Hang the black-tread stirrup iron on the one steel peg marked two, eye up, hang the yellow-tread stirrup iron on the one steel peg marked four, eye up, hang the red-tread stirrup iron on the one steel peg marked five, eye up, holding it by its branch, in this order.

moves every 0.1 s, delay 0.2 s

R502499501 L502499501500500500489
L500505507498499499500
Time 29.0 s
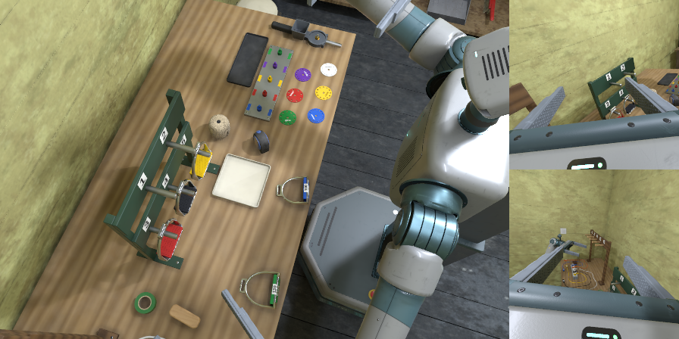C566 R538632385441507420420504559128e556691490 L471688263441507581580517557128e554755219

L498515518496497498483
L496527531493495496500
L494537542491493494483
L493544548490492493500
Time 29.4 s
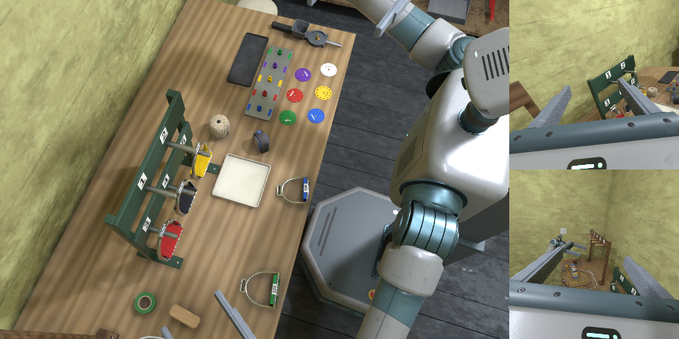C566 R538632385441507420420504559128e556691490 L470691266440510579580518558100e554755219

L493547550489492493484
L493548551489492493500
L494548551488492493483
L493548551488492493500
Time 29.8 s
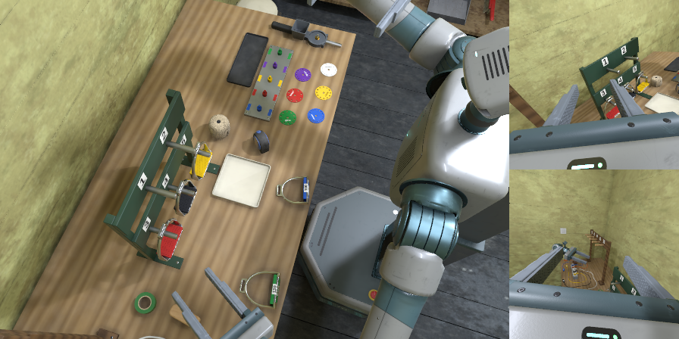C566 R538632385441507420420504559128e556691490 L467705281435523572576518563067e558758219

L491547550488492493483
L487548548489492493500
L481547546489492493490
L479545543489492494500
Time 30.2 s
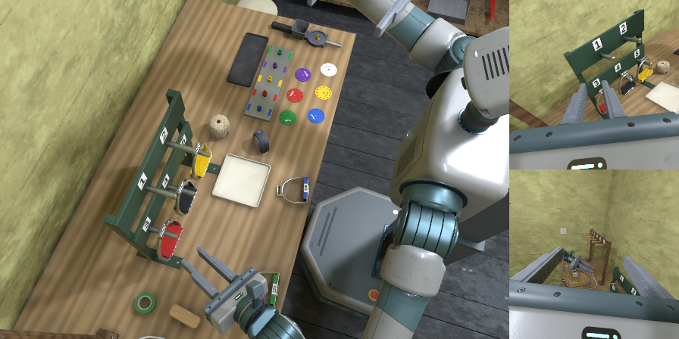C566 R538632385441507420420504559128e556691490 L464721297431538562571521567033e558755217

L480541540490492494500
L483537537491493495500
L486535535492493495500e454497524
L489534536492494495500e453519539
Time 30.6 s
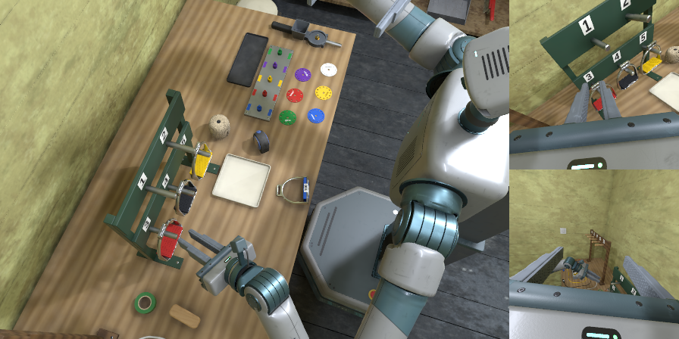C566 R538632385441507420420504560128e556691490 L457736312429549551567524570023e548745216

L494536540491494494500
L501537544490493494500
L509536545490493494500
L516531540491494495500
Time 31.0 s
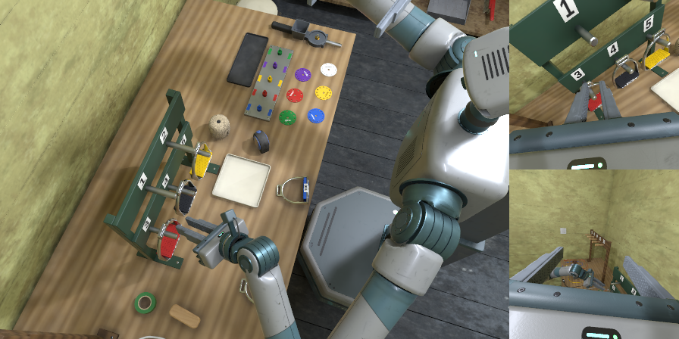C566 R538632385441507420420504559128e556691490 L453748323429558541563526573023e533748226

L517522531493495496500
L513512518
L507505508
hold
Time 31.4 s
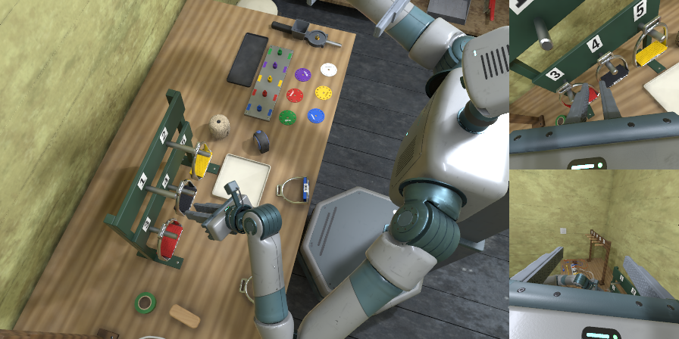C566 R538632385441507420420504559128e556691490 L457758335430565530560530574023e521758244

hold
hold
hold
hold
hold
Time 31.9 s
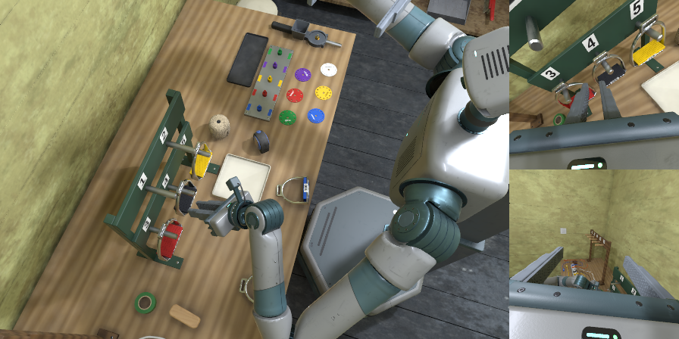C566 R538632385441507420420504559128e556691490 L458759337431566529559530575023e520759247

L502498500
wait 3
L493507504
L483517508
L472527512501501500500
L467532514
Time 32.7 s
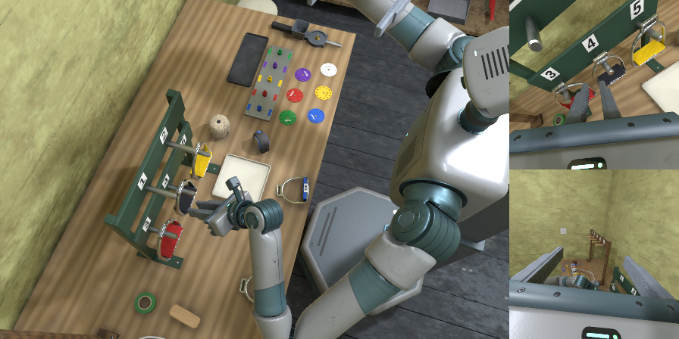C566 R539632385441507420420504559128e556691490 L457759337431566529559530575023e520760247

L466533514
L469531514
L473526512
L478520510
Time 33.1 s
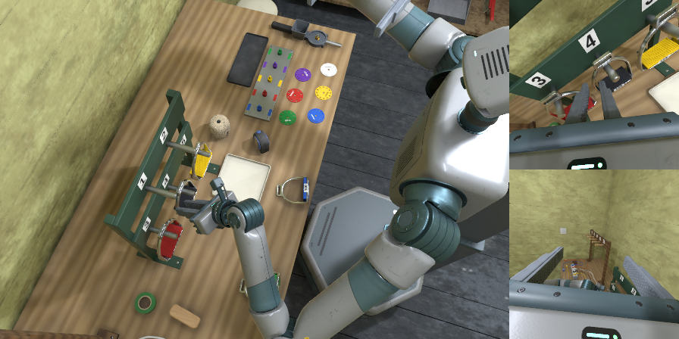C566 R538632385441507420420504559128e556691490 L446770341431566530560529574023e521764251

L486513507
L493507504
L498502502
hold
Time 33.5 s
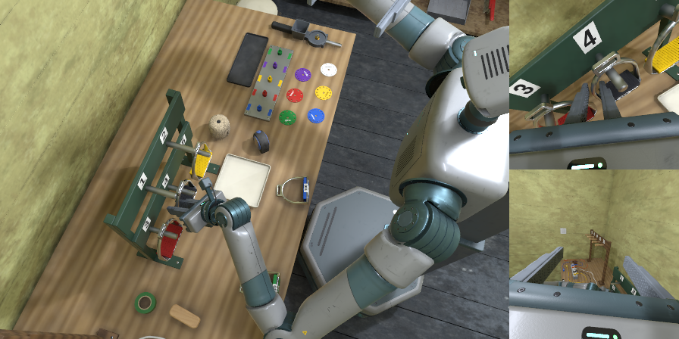C566 R538632385441507420420504559128e556691490 L439776344431566530560529574023e520767255

hold
L501499500500500501477
hold
hold
L501499500500500500500
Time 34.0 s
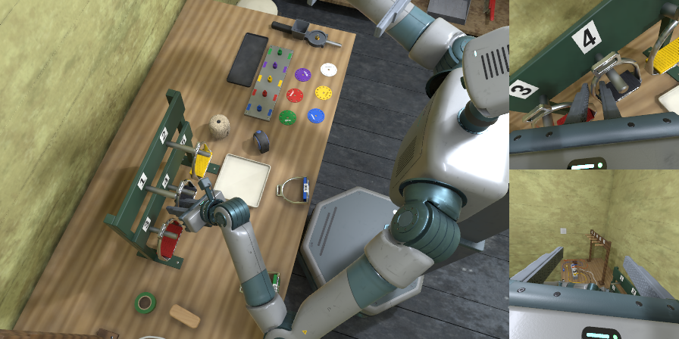C566 R539632385441507420420504559128e556691490 L439777345431566530560529574015e521768255

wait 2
L505493499
L510488497
L524487493
L538488489
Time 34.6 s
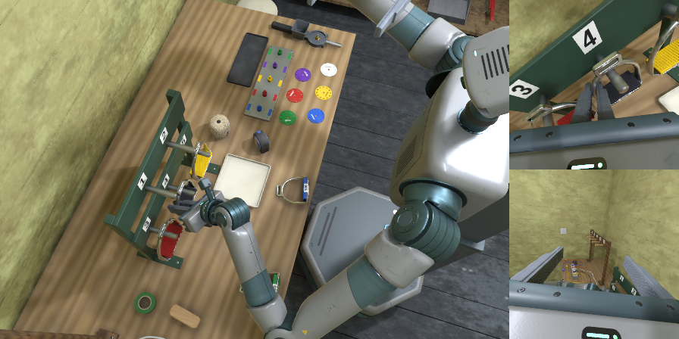C566 R538632385441507420420504559128e556691490 L439777344431566530560529575010e521768255

L550491487
L554487488
L548473496
L538458507
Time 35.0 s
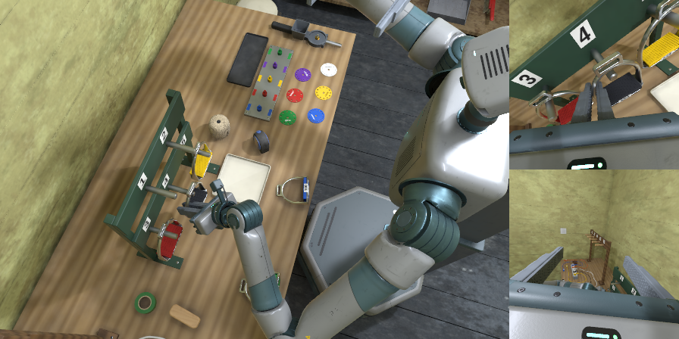C566 R538632385441507420420504559128e556691490 L449774341430565530560530574010e524767250

L525445518
L516438525e448468539
L508434529500499500500e439449536
L503434529e440433530
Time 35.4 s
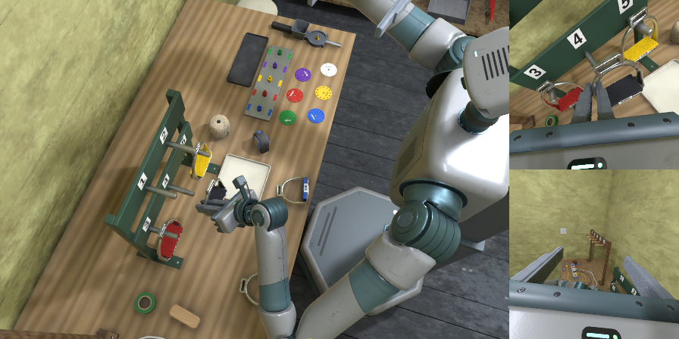C566 R539632385441507420420504559128e556691490 L462763342430565530560530574010e521765252

L501441526e450432523
L499451522e462437516
L500467514e478459509
Le489477504
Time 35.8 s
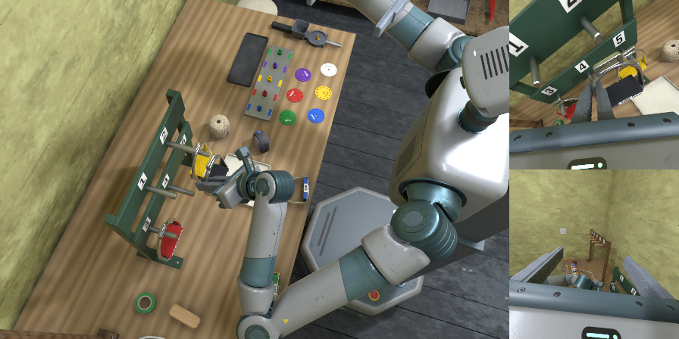C566 R538632385441507420420504559128e556691490 L463744351430565529559531575010e502747262

hold
hold
L501497500
hold
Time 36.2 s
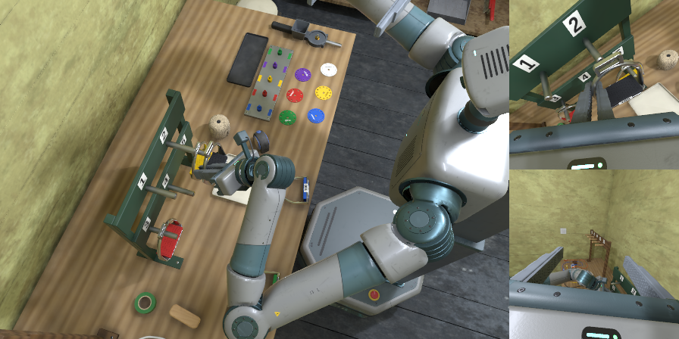C566 R538632385441507420420504559128e556691490 L463736354430566529559530575010e496736265

hold
L492497503503497502500e500497499
L481497506505494503500e499495499
L468497510506493504500e498496502
L462498512505494504500e497499506
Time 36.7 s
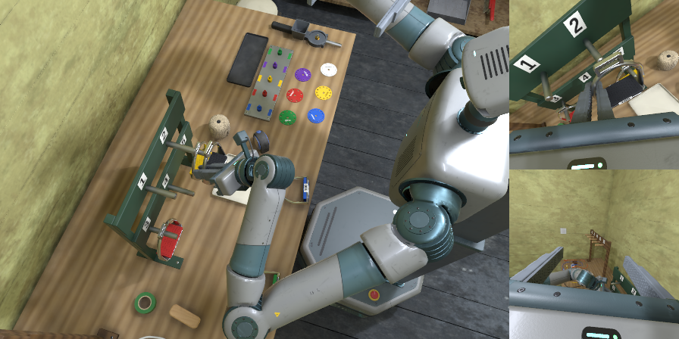C566 R538632385441507420420504559128e556691490 L462736355430565529559530575010e496736264

L460500513
L464502512
L474504509
L485506505
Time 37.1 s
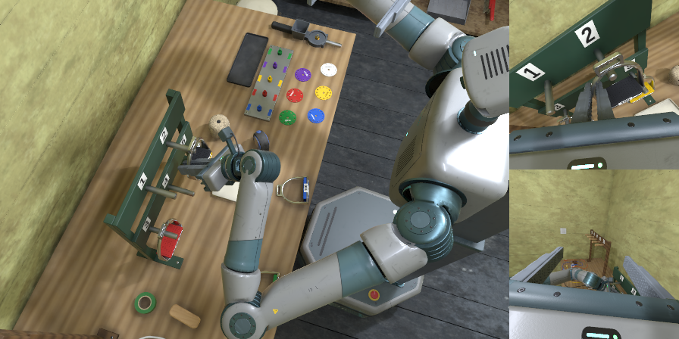C566 R538632385441507420420504559128e556691490 L451736358425561527552529581010e495735266

L494506502
L499503500501500500500
hold
hold
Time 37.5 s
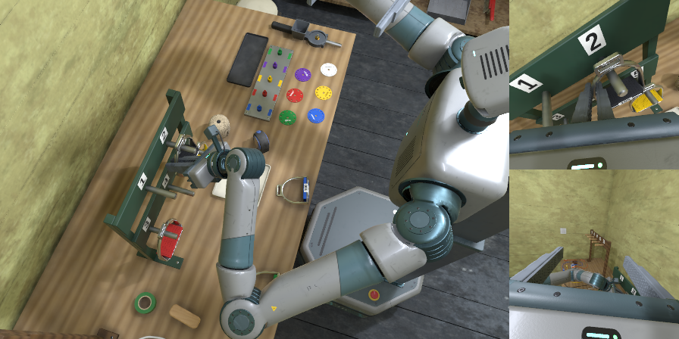C566 R538632385441507420420504559128e556691490 L443738360425560527551528581010e495736267

hold
L502499501500500500510
L502499501500500500507
hold
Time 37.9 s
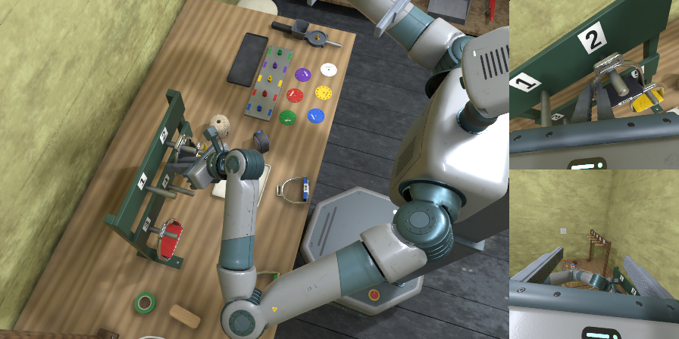C566 R538632385441507420420504559128e556691490 L443739360425560527551528581010e496737267

hold
L502499499
L509493497
L519486493
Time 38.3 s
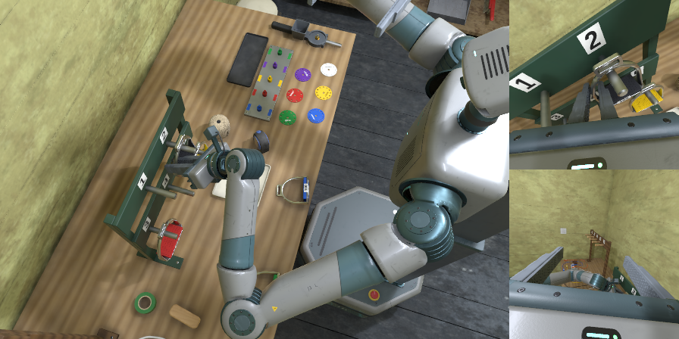C566 R539632385441507420420504559128e556691490 L443739360425560527551528581017e495737267

L531481490
L541481487500500500505e498483491
L550491487e499475485
L555506490499501500500e499471484
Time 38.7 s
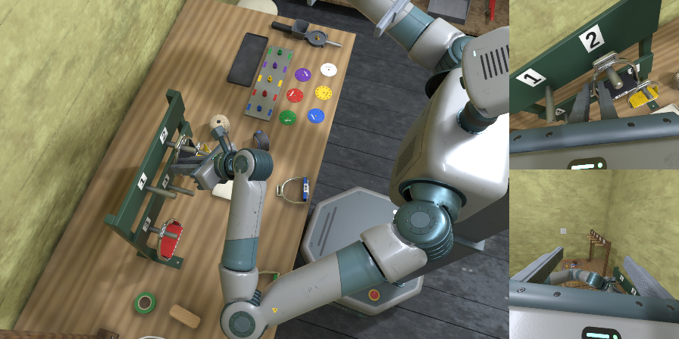C566 R538632385441507420420504559128e556691490 L449735358425560527551528581020e495735266

L551525500496502499500e497483495
L541540512494504497500e494491507
L525550524493505496500e494506520
L510552530493505496500e494514523
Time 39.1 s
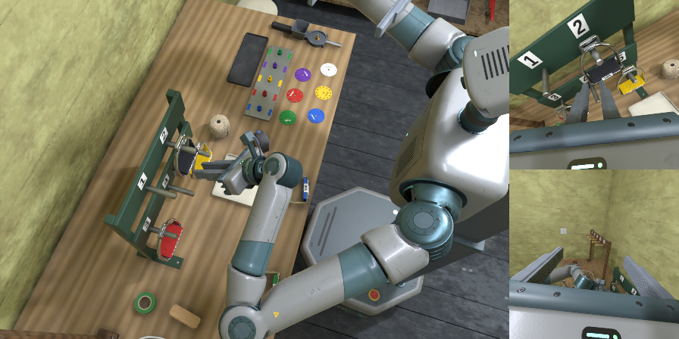C566 R539632385441507420420504559128e556691490 L465738356425560527552530580022e495728262

L501547531494505497500
L498538526495504498500
L498524517
hold
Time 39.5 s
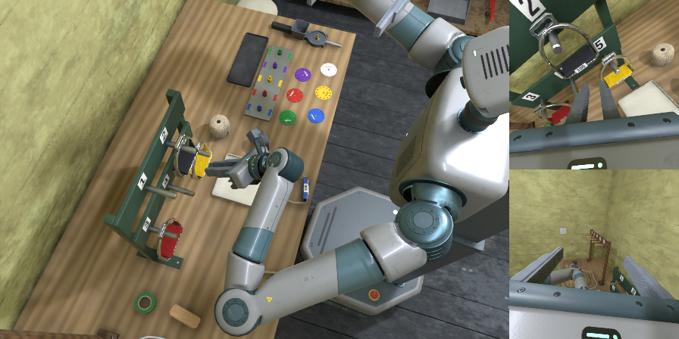C566 R538632385441507420420504559128e556691490 L468754365428565526557533575022e493731269

L501504503
hold
hold
hold
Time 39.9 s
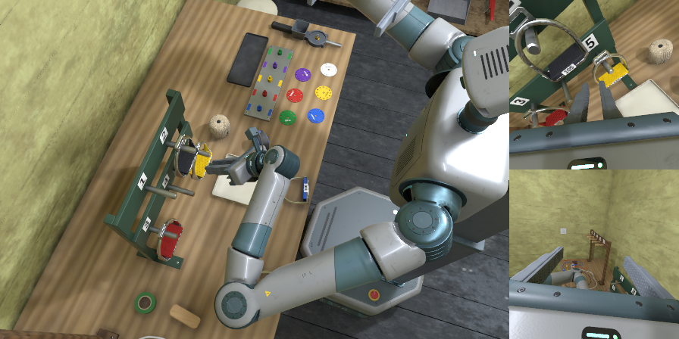C566 R539632385441507420420504559128e556691490 L468758368429566526559534573022e493734272

L492507503
L482516506
L471526510
L466532512
L466532513
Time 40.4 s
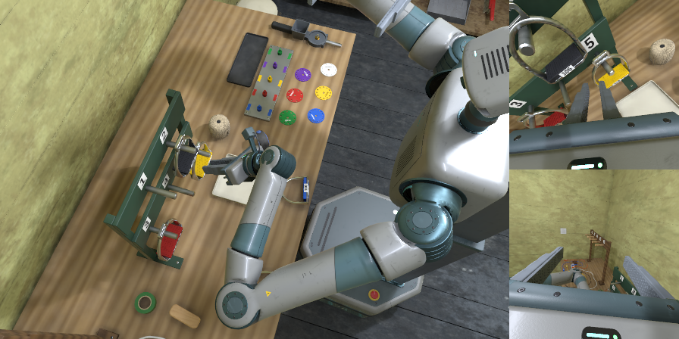C566 R539632385441507420420504559128e556691490 L465761369429566526559534573022e493735272

L468530512
L473525510
L478521508
L486513506
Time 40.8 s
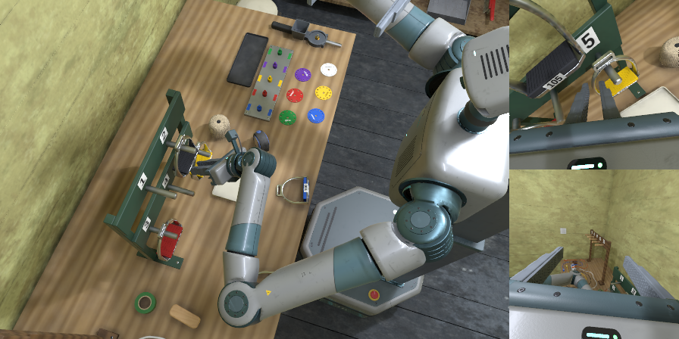C566 R538632385441507420420504559128e556691490 L453772373430566526559534573022e494740273

L493507503
L497502501
L500500500e499497500
hold
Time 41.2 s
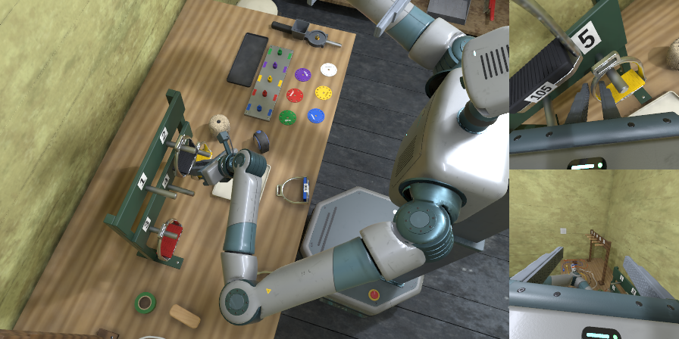C566 R538632385441507420420504559128e556691490 L449777375430566526559534573022e495742274

L501499500500500501478
hold
hold
hold
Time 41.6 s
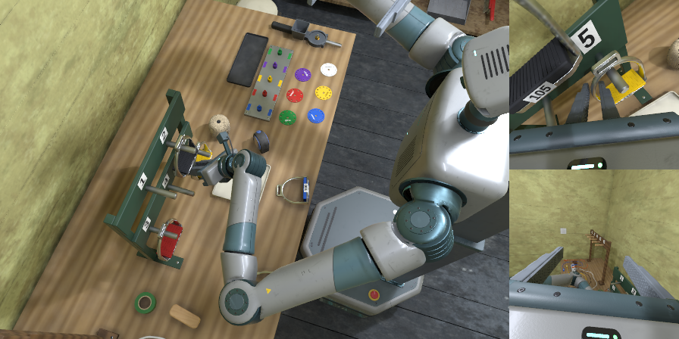C566 R539632385441507420420504559128e556691490 L448777375429566526559535573010e495741273

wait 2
L505492499
L512487497
L526486493
L540489486
L550493478
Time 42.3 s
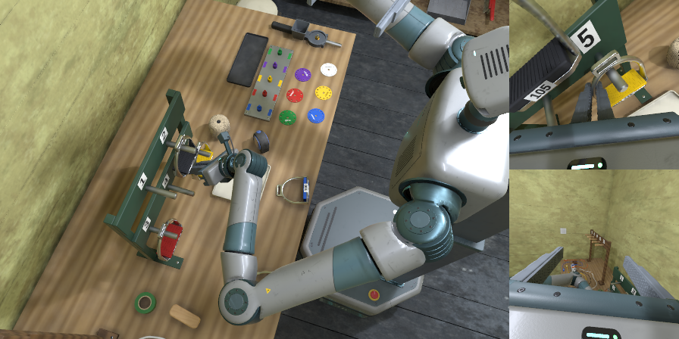C566 R538632385441507420420504559128e556691490 L449776375429566526559535573010e495741273

L550496470
L534497456500500499500e515495459
L514499443e522484441
L493499435e528474428
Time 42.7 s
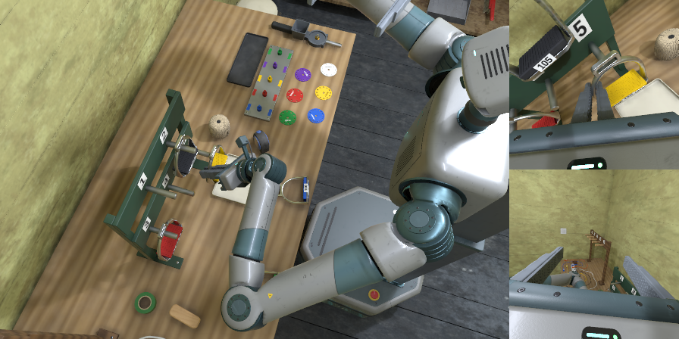C566 R539632385441507420420504559128e556690490 L463773369429565526559535573010e497742269

L480498434e533470427
L475497441e532471437
L476497452e528475451
L484498469
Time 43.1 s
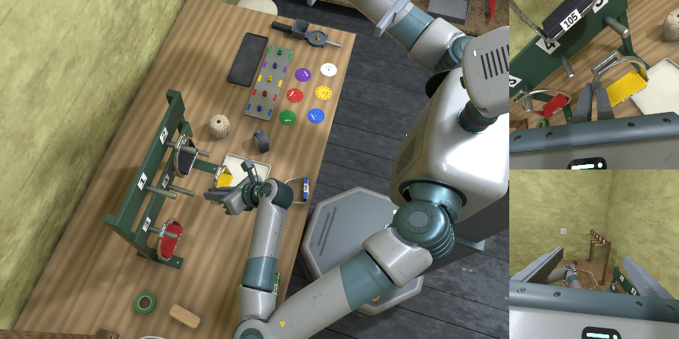C566 R538632385441507420420504559128e556691490 L464774351430566526559535573010e505736249

hold
L498498495501499500500
L500497499
hold
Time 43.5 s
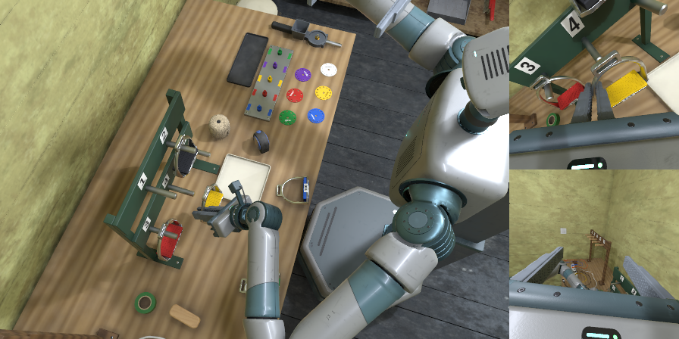C566 R538632385441507420420504559128e556691490 L457774338430566526559535573010e512730236

hold
hold
L490497504501499502500
L478497508501498503500
L467498512
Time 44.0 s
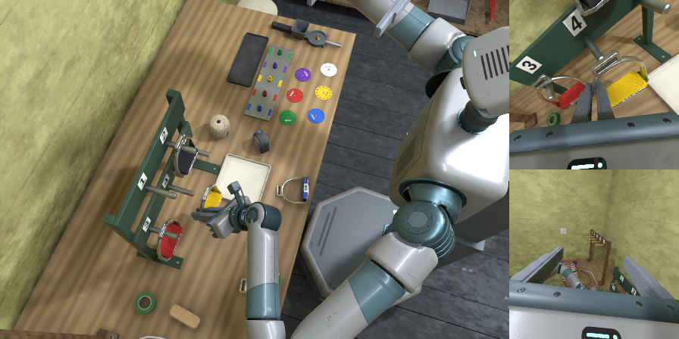C566 R538632385441507420420504559128e556691490 L457774338429566525559534573010e512729236

L462498514500498502500
L463499513
L467501512e488503517
L477505508e492502512
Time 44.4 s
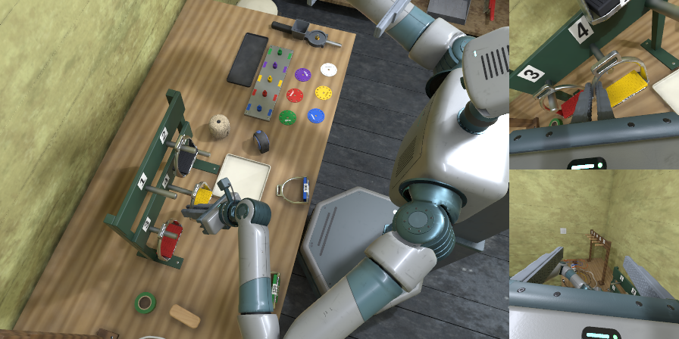C566 R538632385441507420420504559128e556691490 L448774340427564524556536574010e509731240

L487507505
L496505502
hold
hold
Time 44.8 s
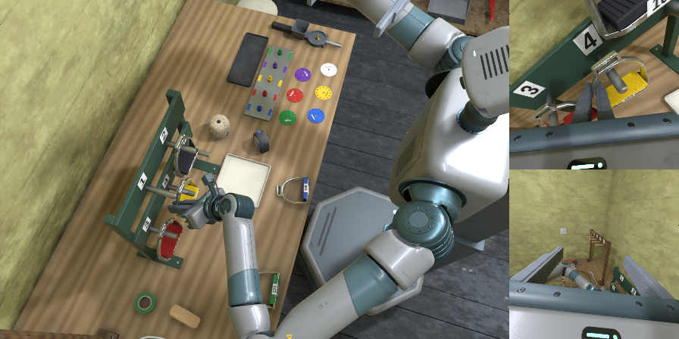C566 R538632385441507420420504559128e556691490 L439775343427564523556536575010e506732245

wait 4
L502497501
hold
hold
L501498501500500500510
L501498501500500500507
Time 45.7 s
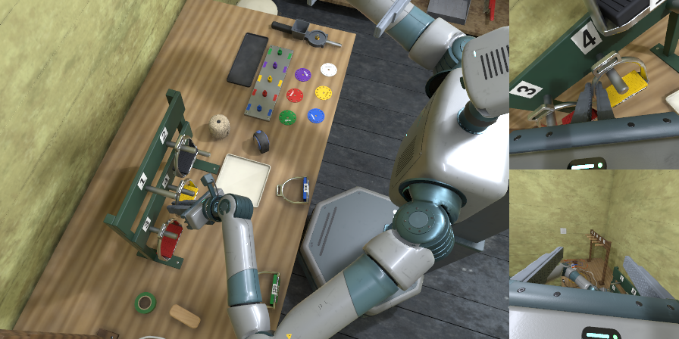C566 R538632385441507420420504559128e556691490 L438776344427564523556536575010e506733245

hold
hold
L506496498
L515488496
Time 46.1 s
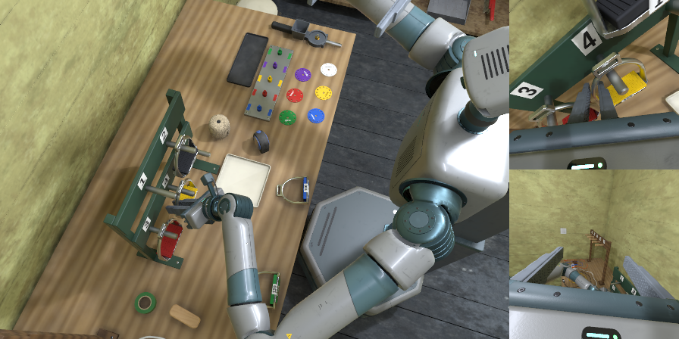C566 R539632385441507420420504559128e556691490 L438776344427564523556537575017e506733245

L528480492
L540474488500500500503
L548474480500500500505
L551476470
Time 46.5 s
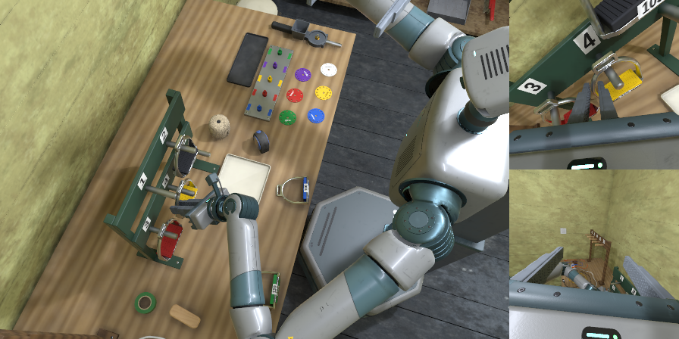C566 R538632385441507420420504559128e556691490 L443772342427564524556536575017e507732243

L540479456500501500500e533472455
L522482444500501499500e543461446
L500484437500502498500
L484485435
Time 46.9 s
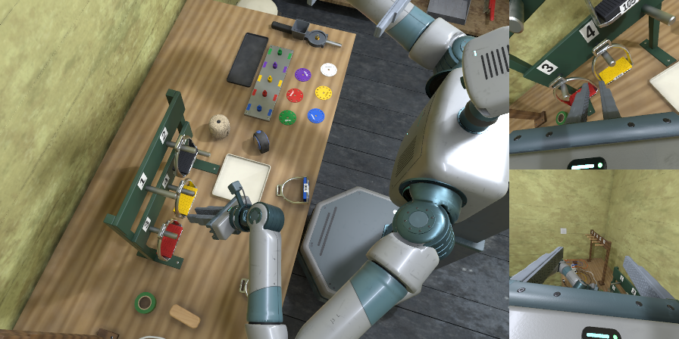C566 R539632385441507420420504559128e556691490 L457765332427564524556536574022e513726234

L475485440500501498500
L473487449500501498500
L478489464
L487493479
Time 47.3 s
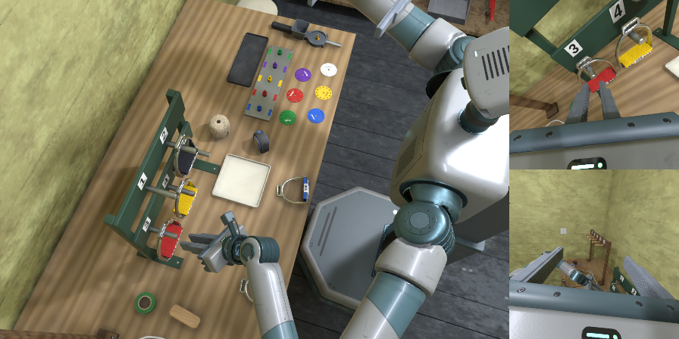C566 R539632385441507420420504559128e556691490 L453761312429565525558535573022e529713217

hold
hold
hold
hold
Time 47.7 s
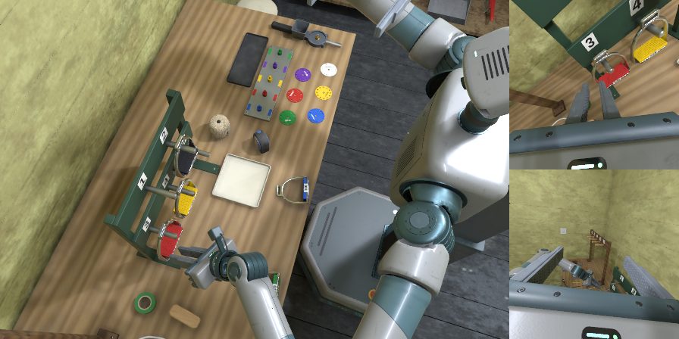C566 R538632385441507420420504559128e556691490 L448759305429566526559534573022e536708213

L492508504
L483517508
L472527512
L466532513
L465532513
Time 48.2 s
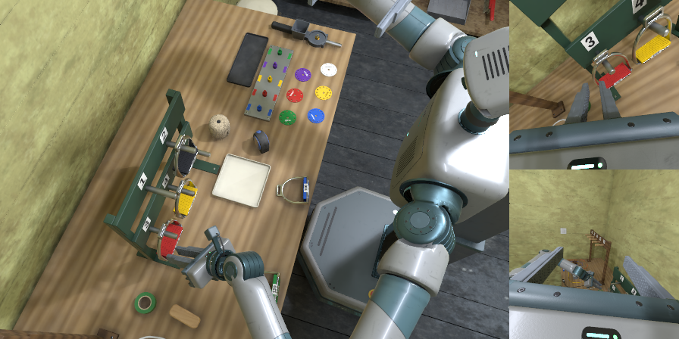C566 R539632385441507420420504559128e556691490 L445762306429566526559534573022e534710214

L468530512
L473525511
L479520509
L486513506
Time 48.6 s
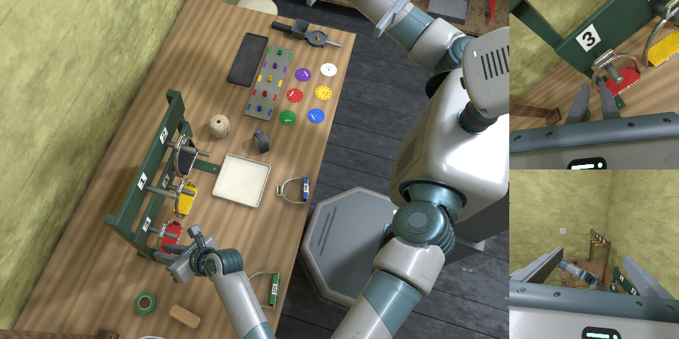C566 R538632385441507420420504559128e556691490 L433773310430566526559534573022e526717220

L493507503
hold
hold
L501498501
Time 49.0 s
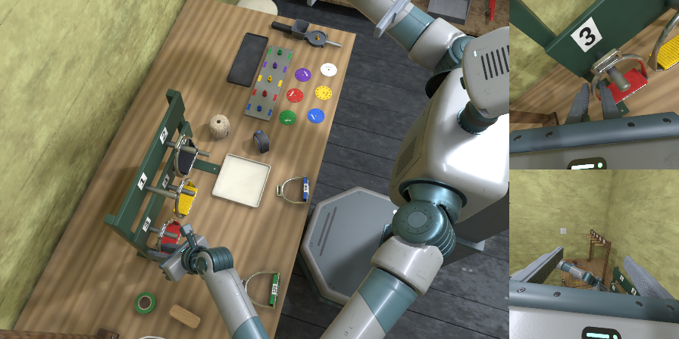C566 R538632385441507420420504559128e556691490 L428777312429566526559534573022e522721224

L501498501500501500478
hold
hold
hold
hold
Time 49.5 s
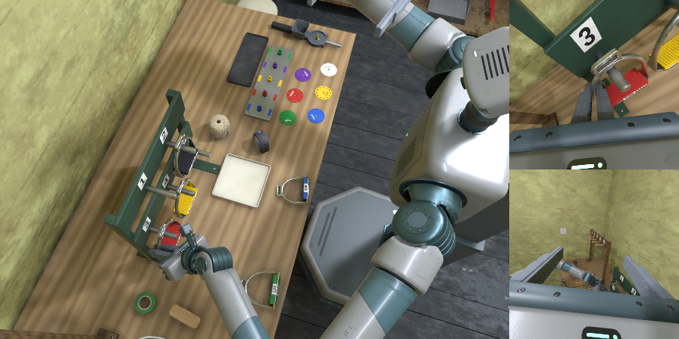C566 R538632385441507420420504559128e556691490 L428778312430566526559534573010e522721224

hold
L505492499
L511487498
L525486493
L540489490
L552493489
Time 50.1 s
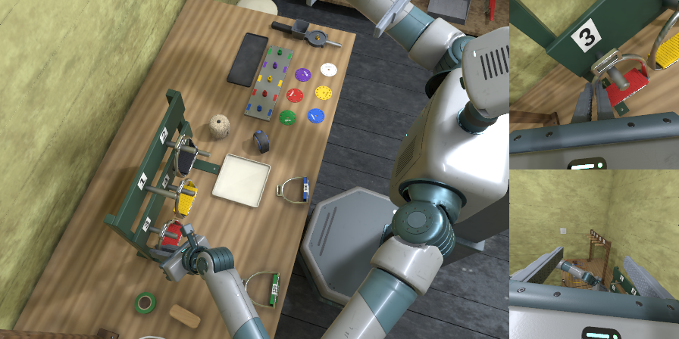C566 R538632385441507420420504559128e556691490 L430776311430566526559535572010e523721223

L556495495
L552497514e506496496
L545498535e487511512
L536498554e469525528
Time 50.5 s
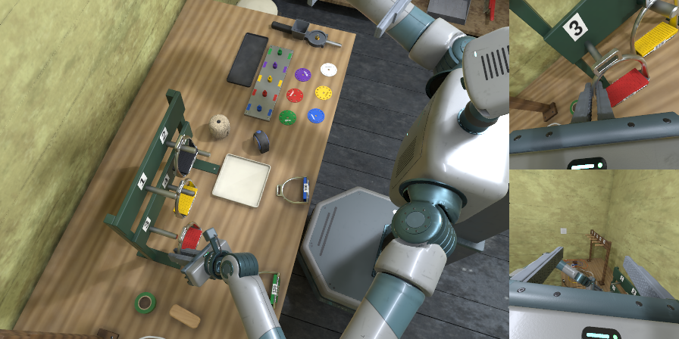C566 R539632385441507420420504559128e556691490 L445774308429566526559535573010e530716217

L530498564e458534542
L525497569501500500500e453538551
L523497570e452538559
L521497571e453538566
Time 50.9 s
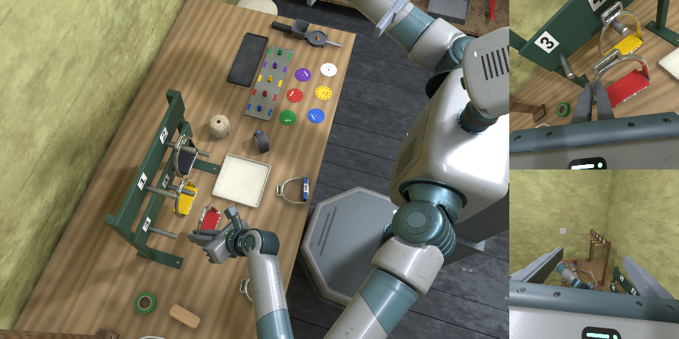C566 R538632385441507420420504559128e556691490 L456774324430566525559535573009e524722223

L520497571501500500500e456536572
L518497571e460533576
L516497570e465528577
L514497563e472522570
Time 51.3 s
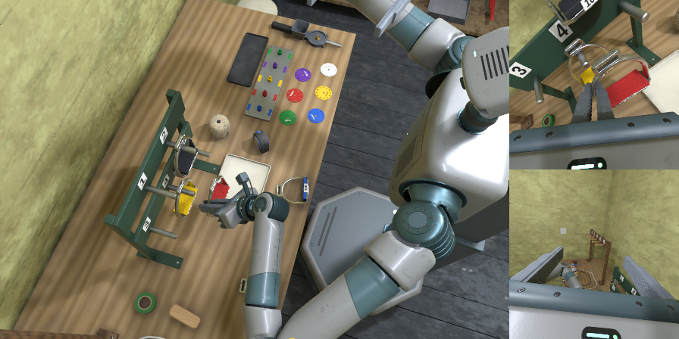C566 R538632385441507420420504559128e556691490 L463774347429566525559535573009e509734243

L512497552e480518558
L508498533e488510537
L505497517
hold
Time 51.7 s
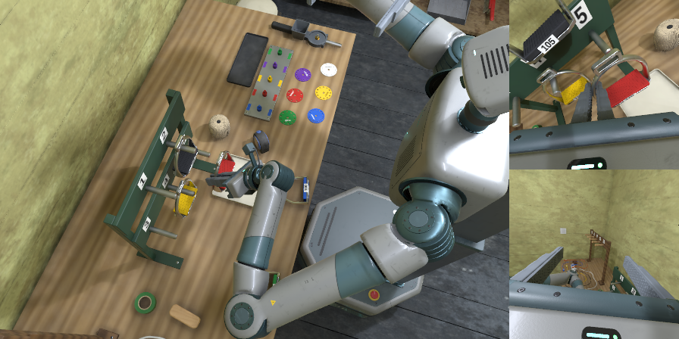C566 R538632385441507420420504559128e556691490 L466774366429566525559535573009e498742266

L502498501
hold
L501499500501500500500
L495499502501499500500
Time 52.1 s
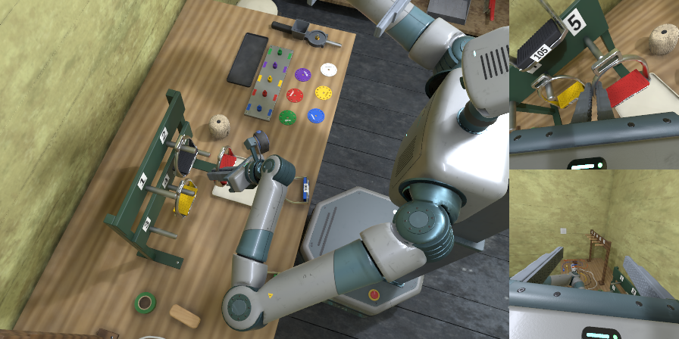C566 R539632385441507420420504559128e556691490 L467774369429566525559535573009e497743270

L483499505502498501500
L472499509502497501500
L464499511
L462500512501498501500
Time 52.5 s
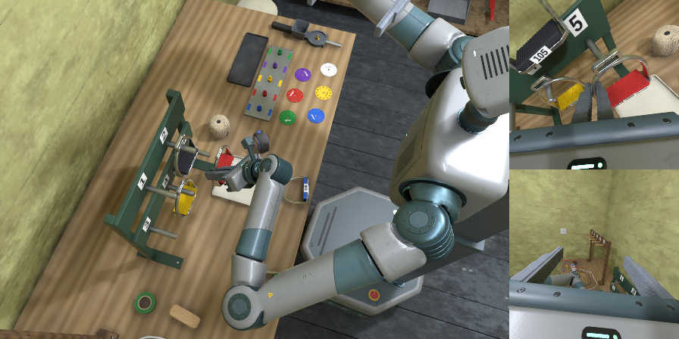C566 R539632385441507420420504559128e556691490 L464774370429566525558535574009e497743271

L463501512
L470503510
L481505506e498497504
L491506503e500500502
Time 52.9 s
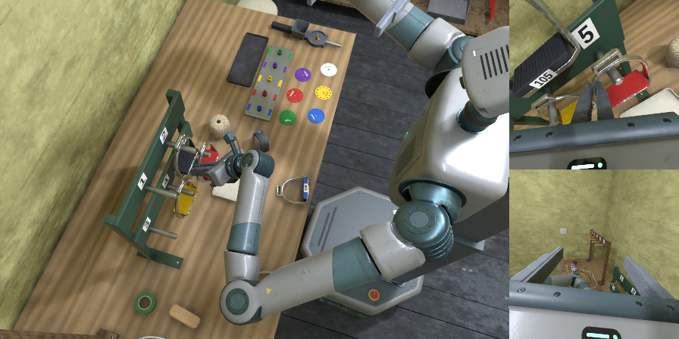C566 R538632385441507420420504559128e556691490 L451775374428565523556535575009e495743274

Le500500501
hold
hold
hold
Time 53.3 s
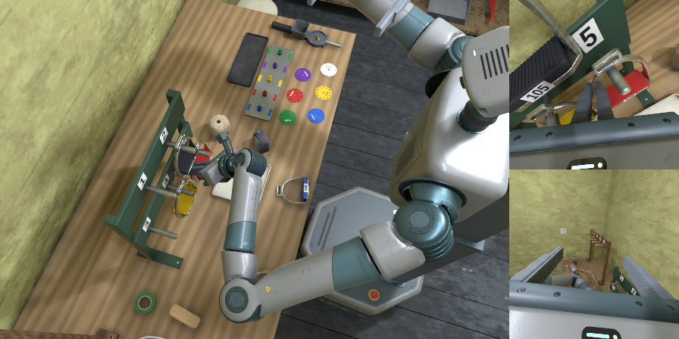C566 R539632385441507420420504559128e556690490 L447777375427565524556535575009e495743275

L501500500500500500510
L501500500499500500508
L503499499
L510492497
L520484494
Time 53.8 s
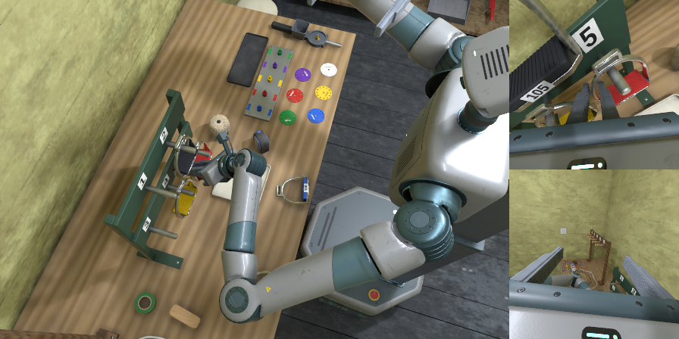C566 R539632385441507420420504559128e556691490 L447778375428565524556535575017e495743275

L532476490
L543474487500500500511
L552475484
L558477482500500500516e499496498
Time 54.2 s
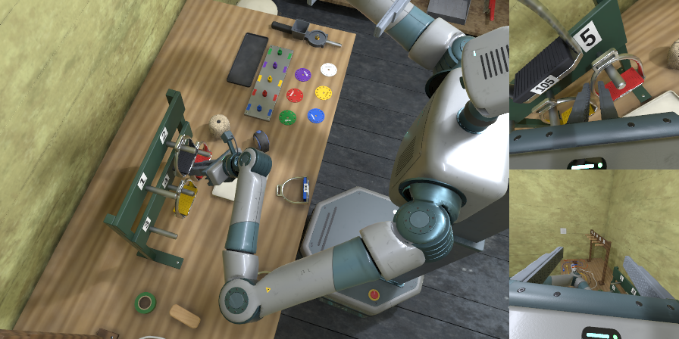C566 R538632385441507420420504559128e556691490 L452774373428565523556535575017e495742274

L554479483e497493502
L545481485e493483503
L530487490e493484504
hold
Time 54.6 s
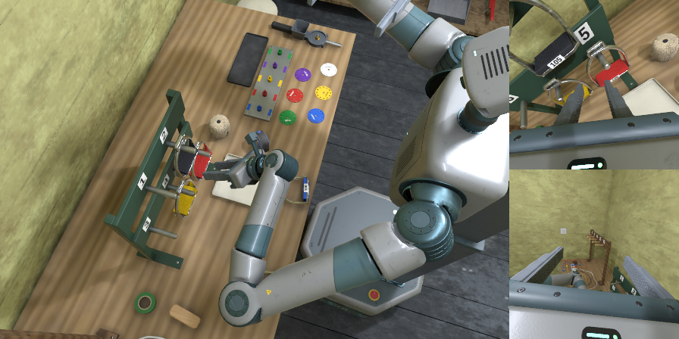C566 R539632385441507420420504559128e556691490 L469766368427564524556535575045e495740273

L507497498
hold
hold
hold
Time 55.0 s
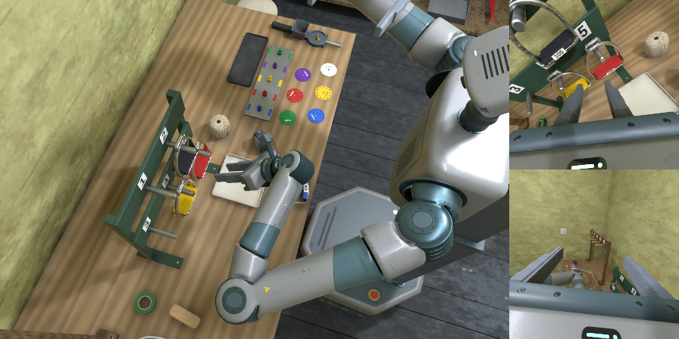C566 R539632385441507420420504559128e556691490 L476763366427565524556535575045e493737274

hold
hold
hold
hold
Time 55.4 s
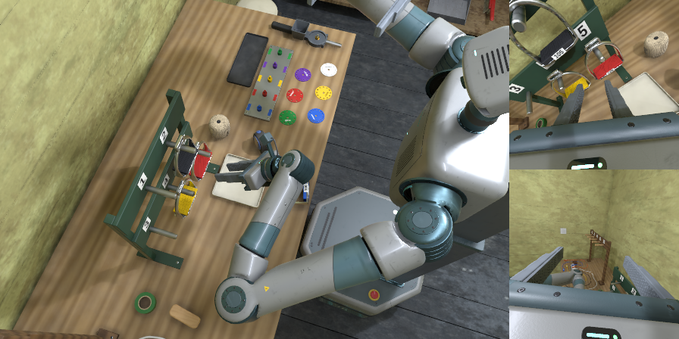C566 R539632385441507420420504559128e556691490 L476763366428565523556535575045e493736274

hold
hold
hold
hold
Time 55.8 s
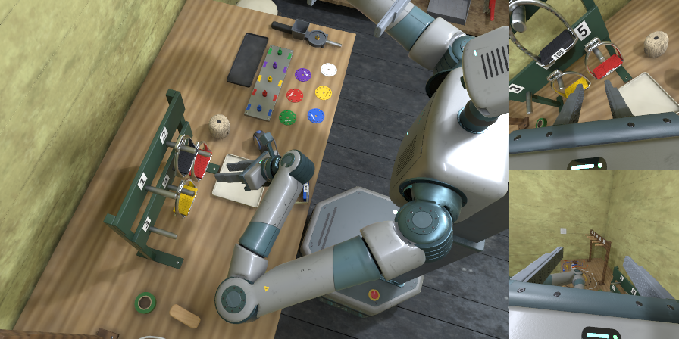C566 R539632385441507420420504559128e556691490 L476763366428565523556535575045e493736274

done
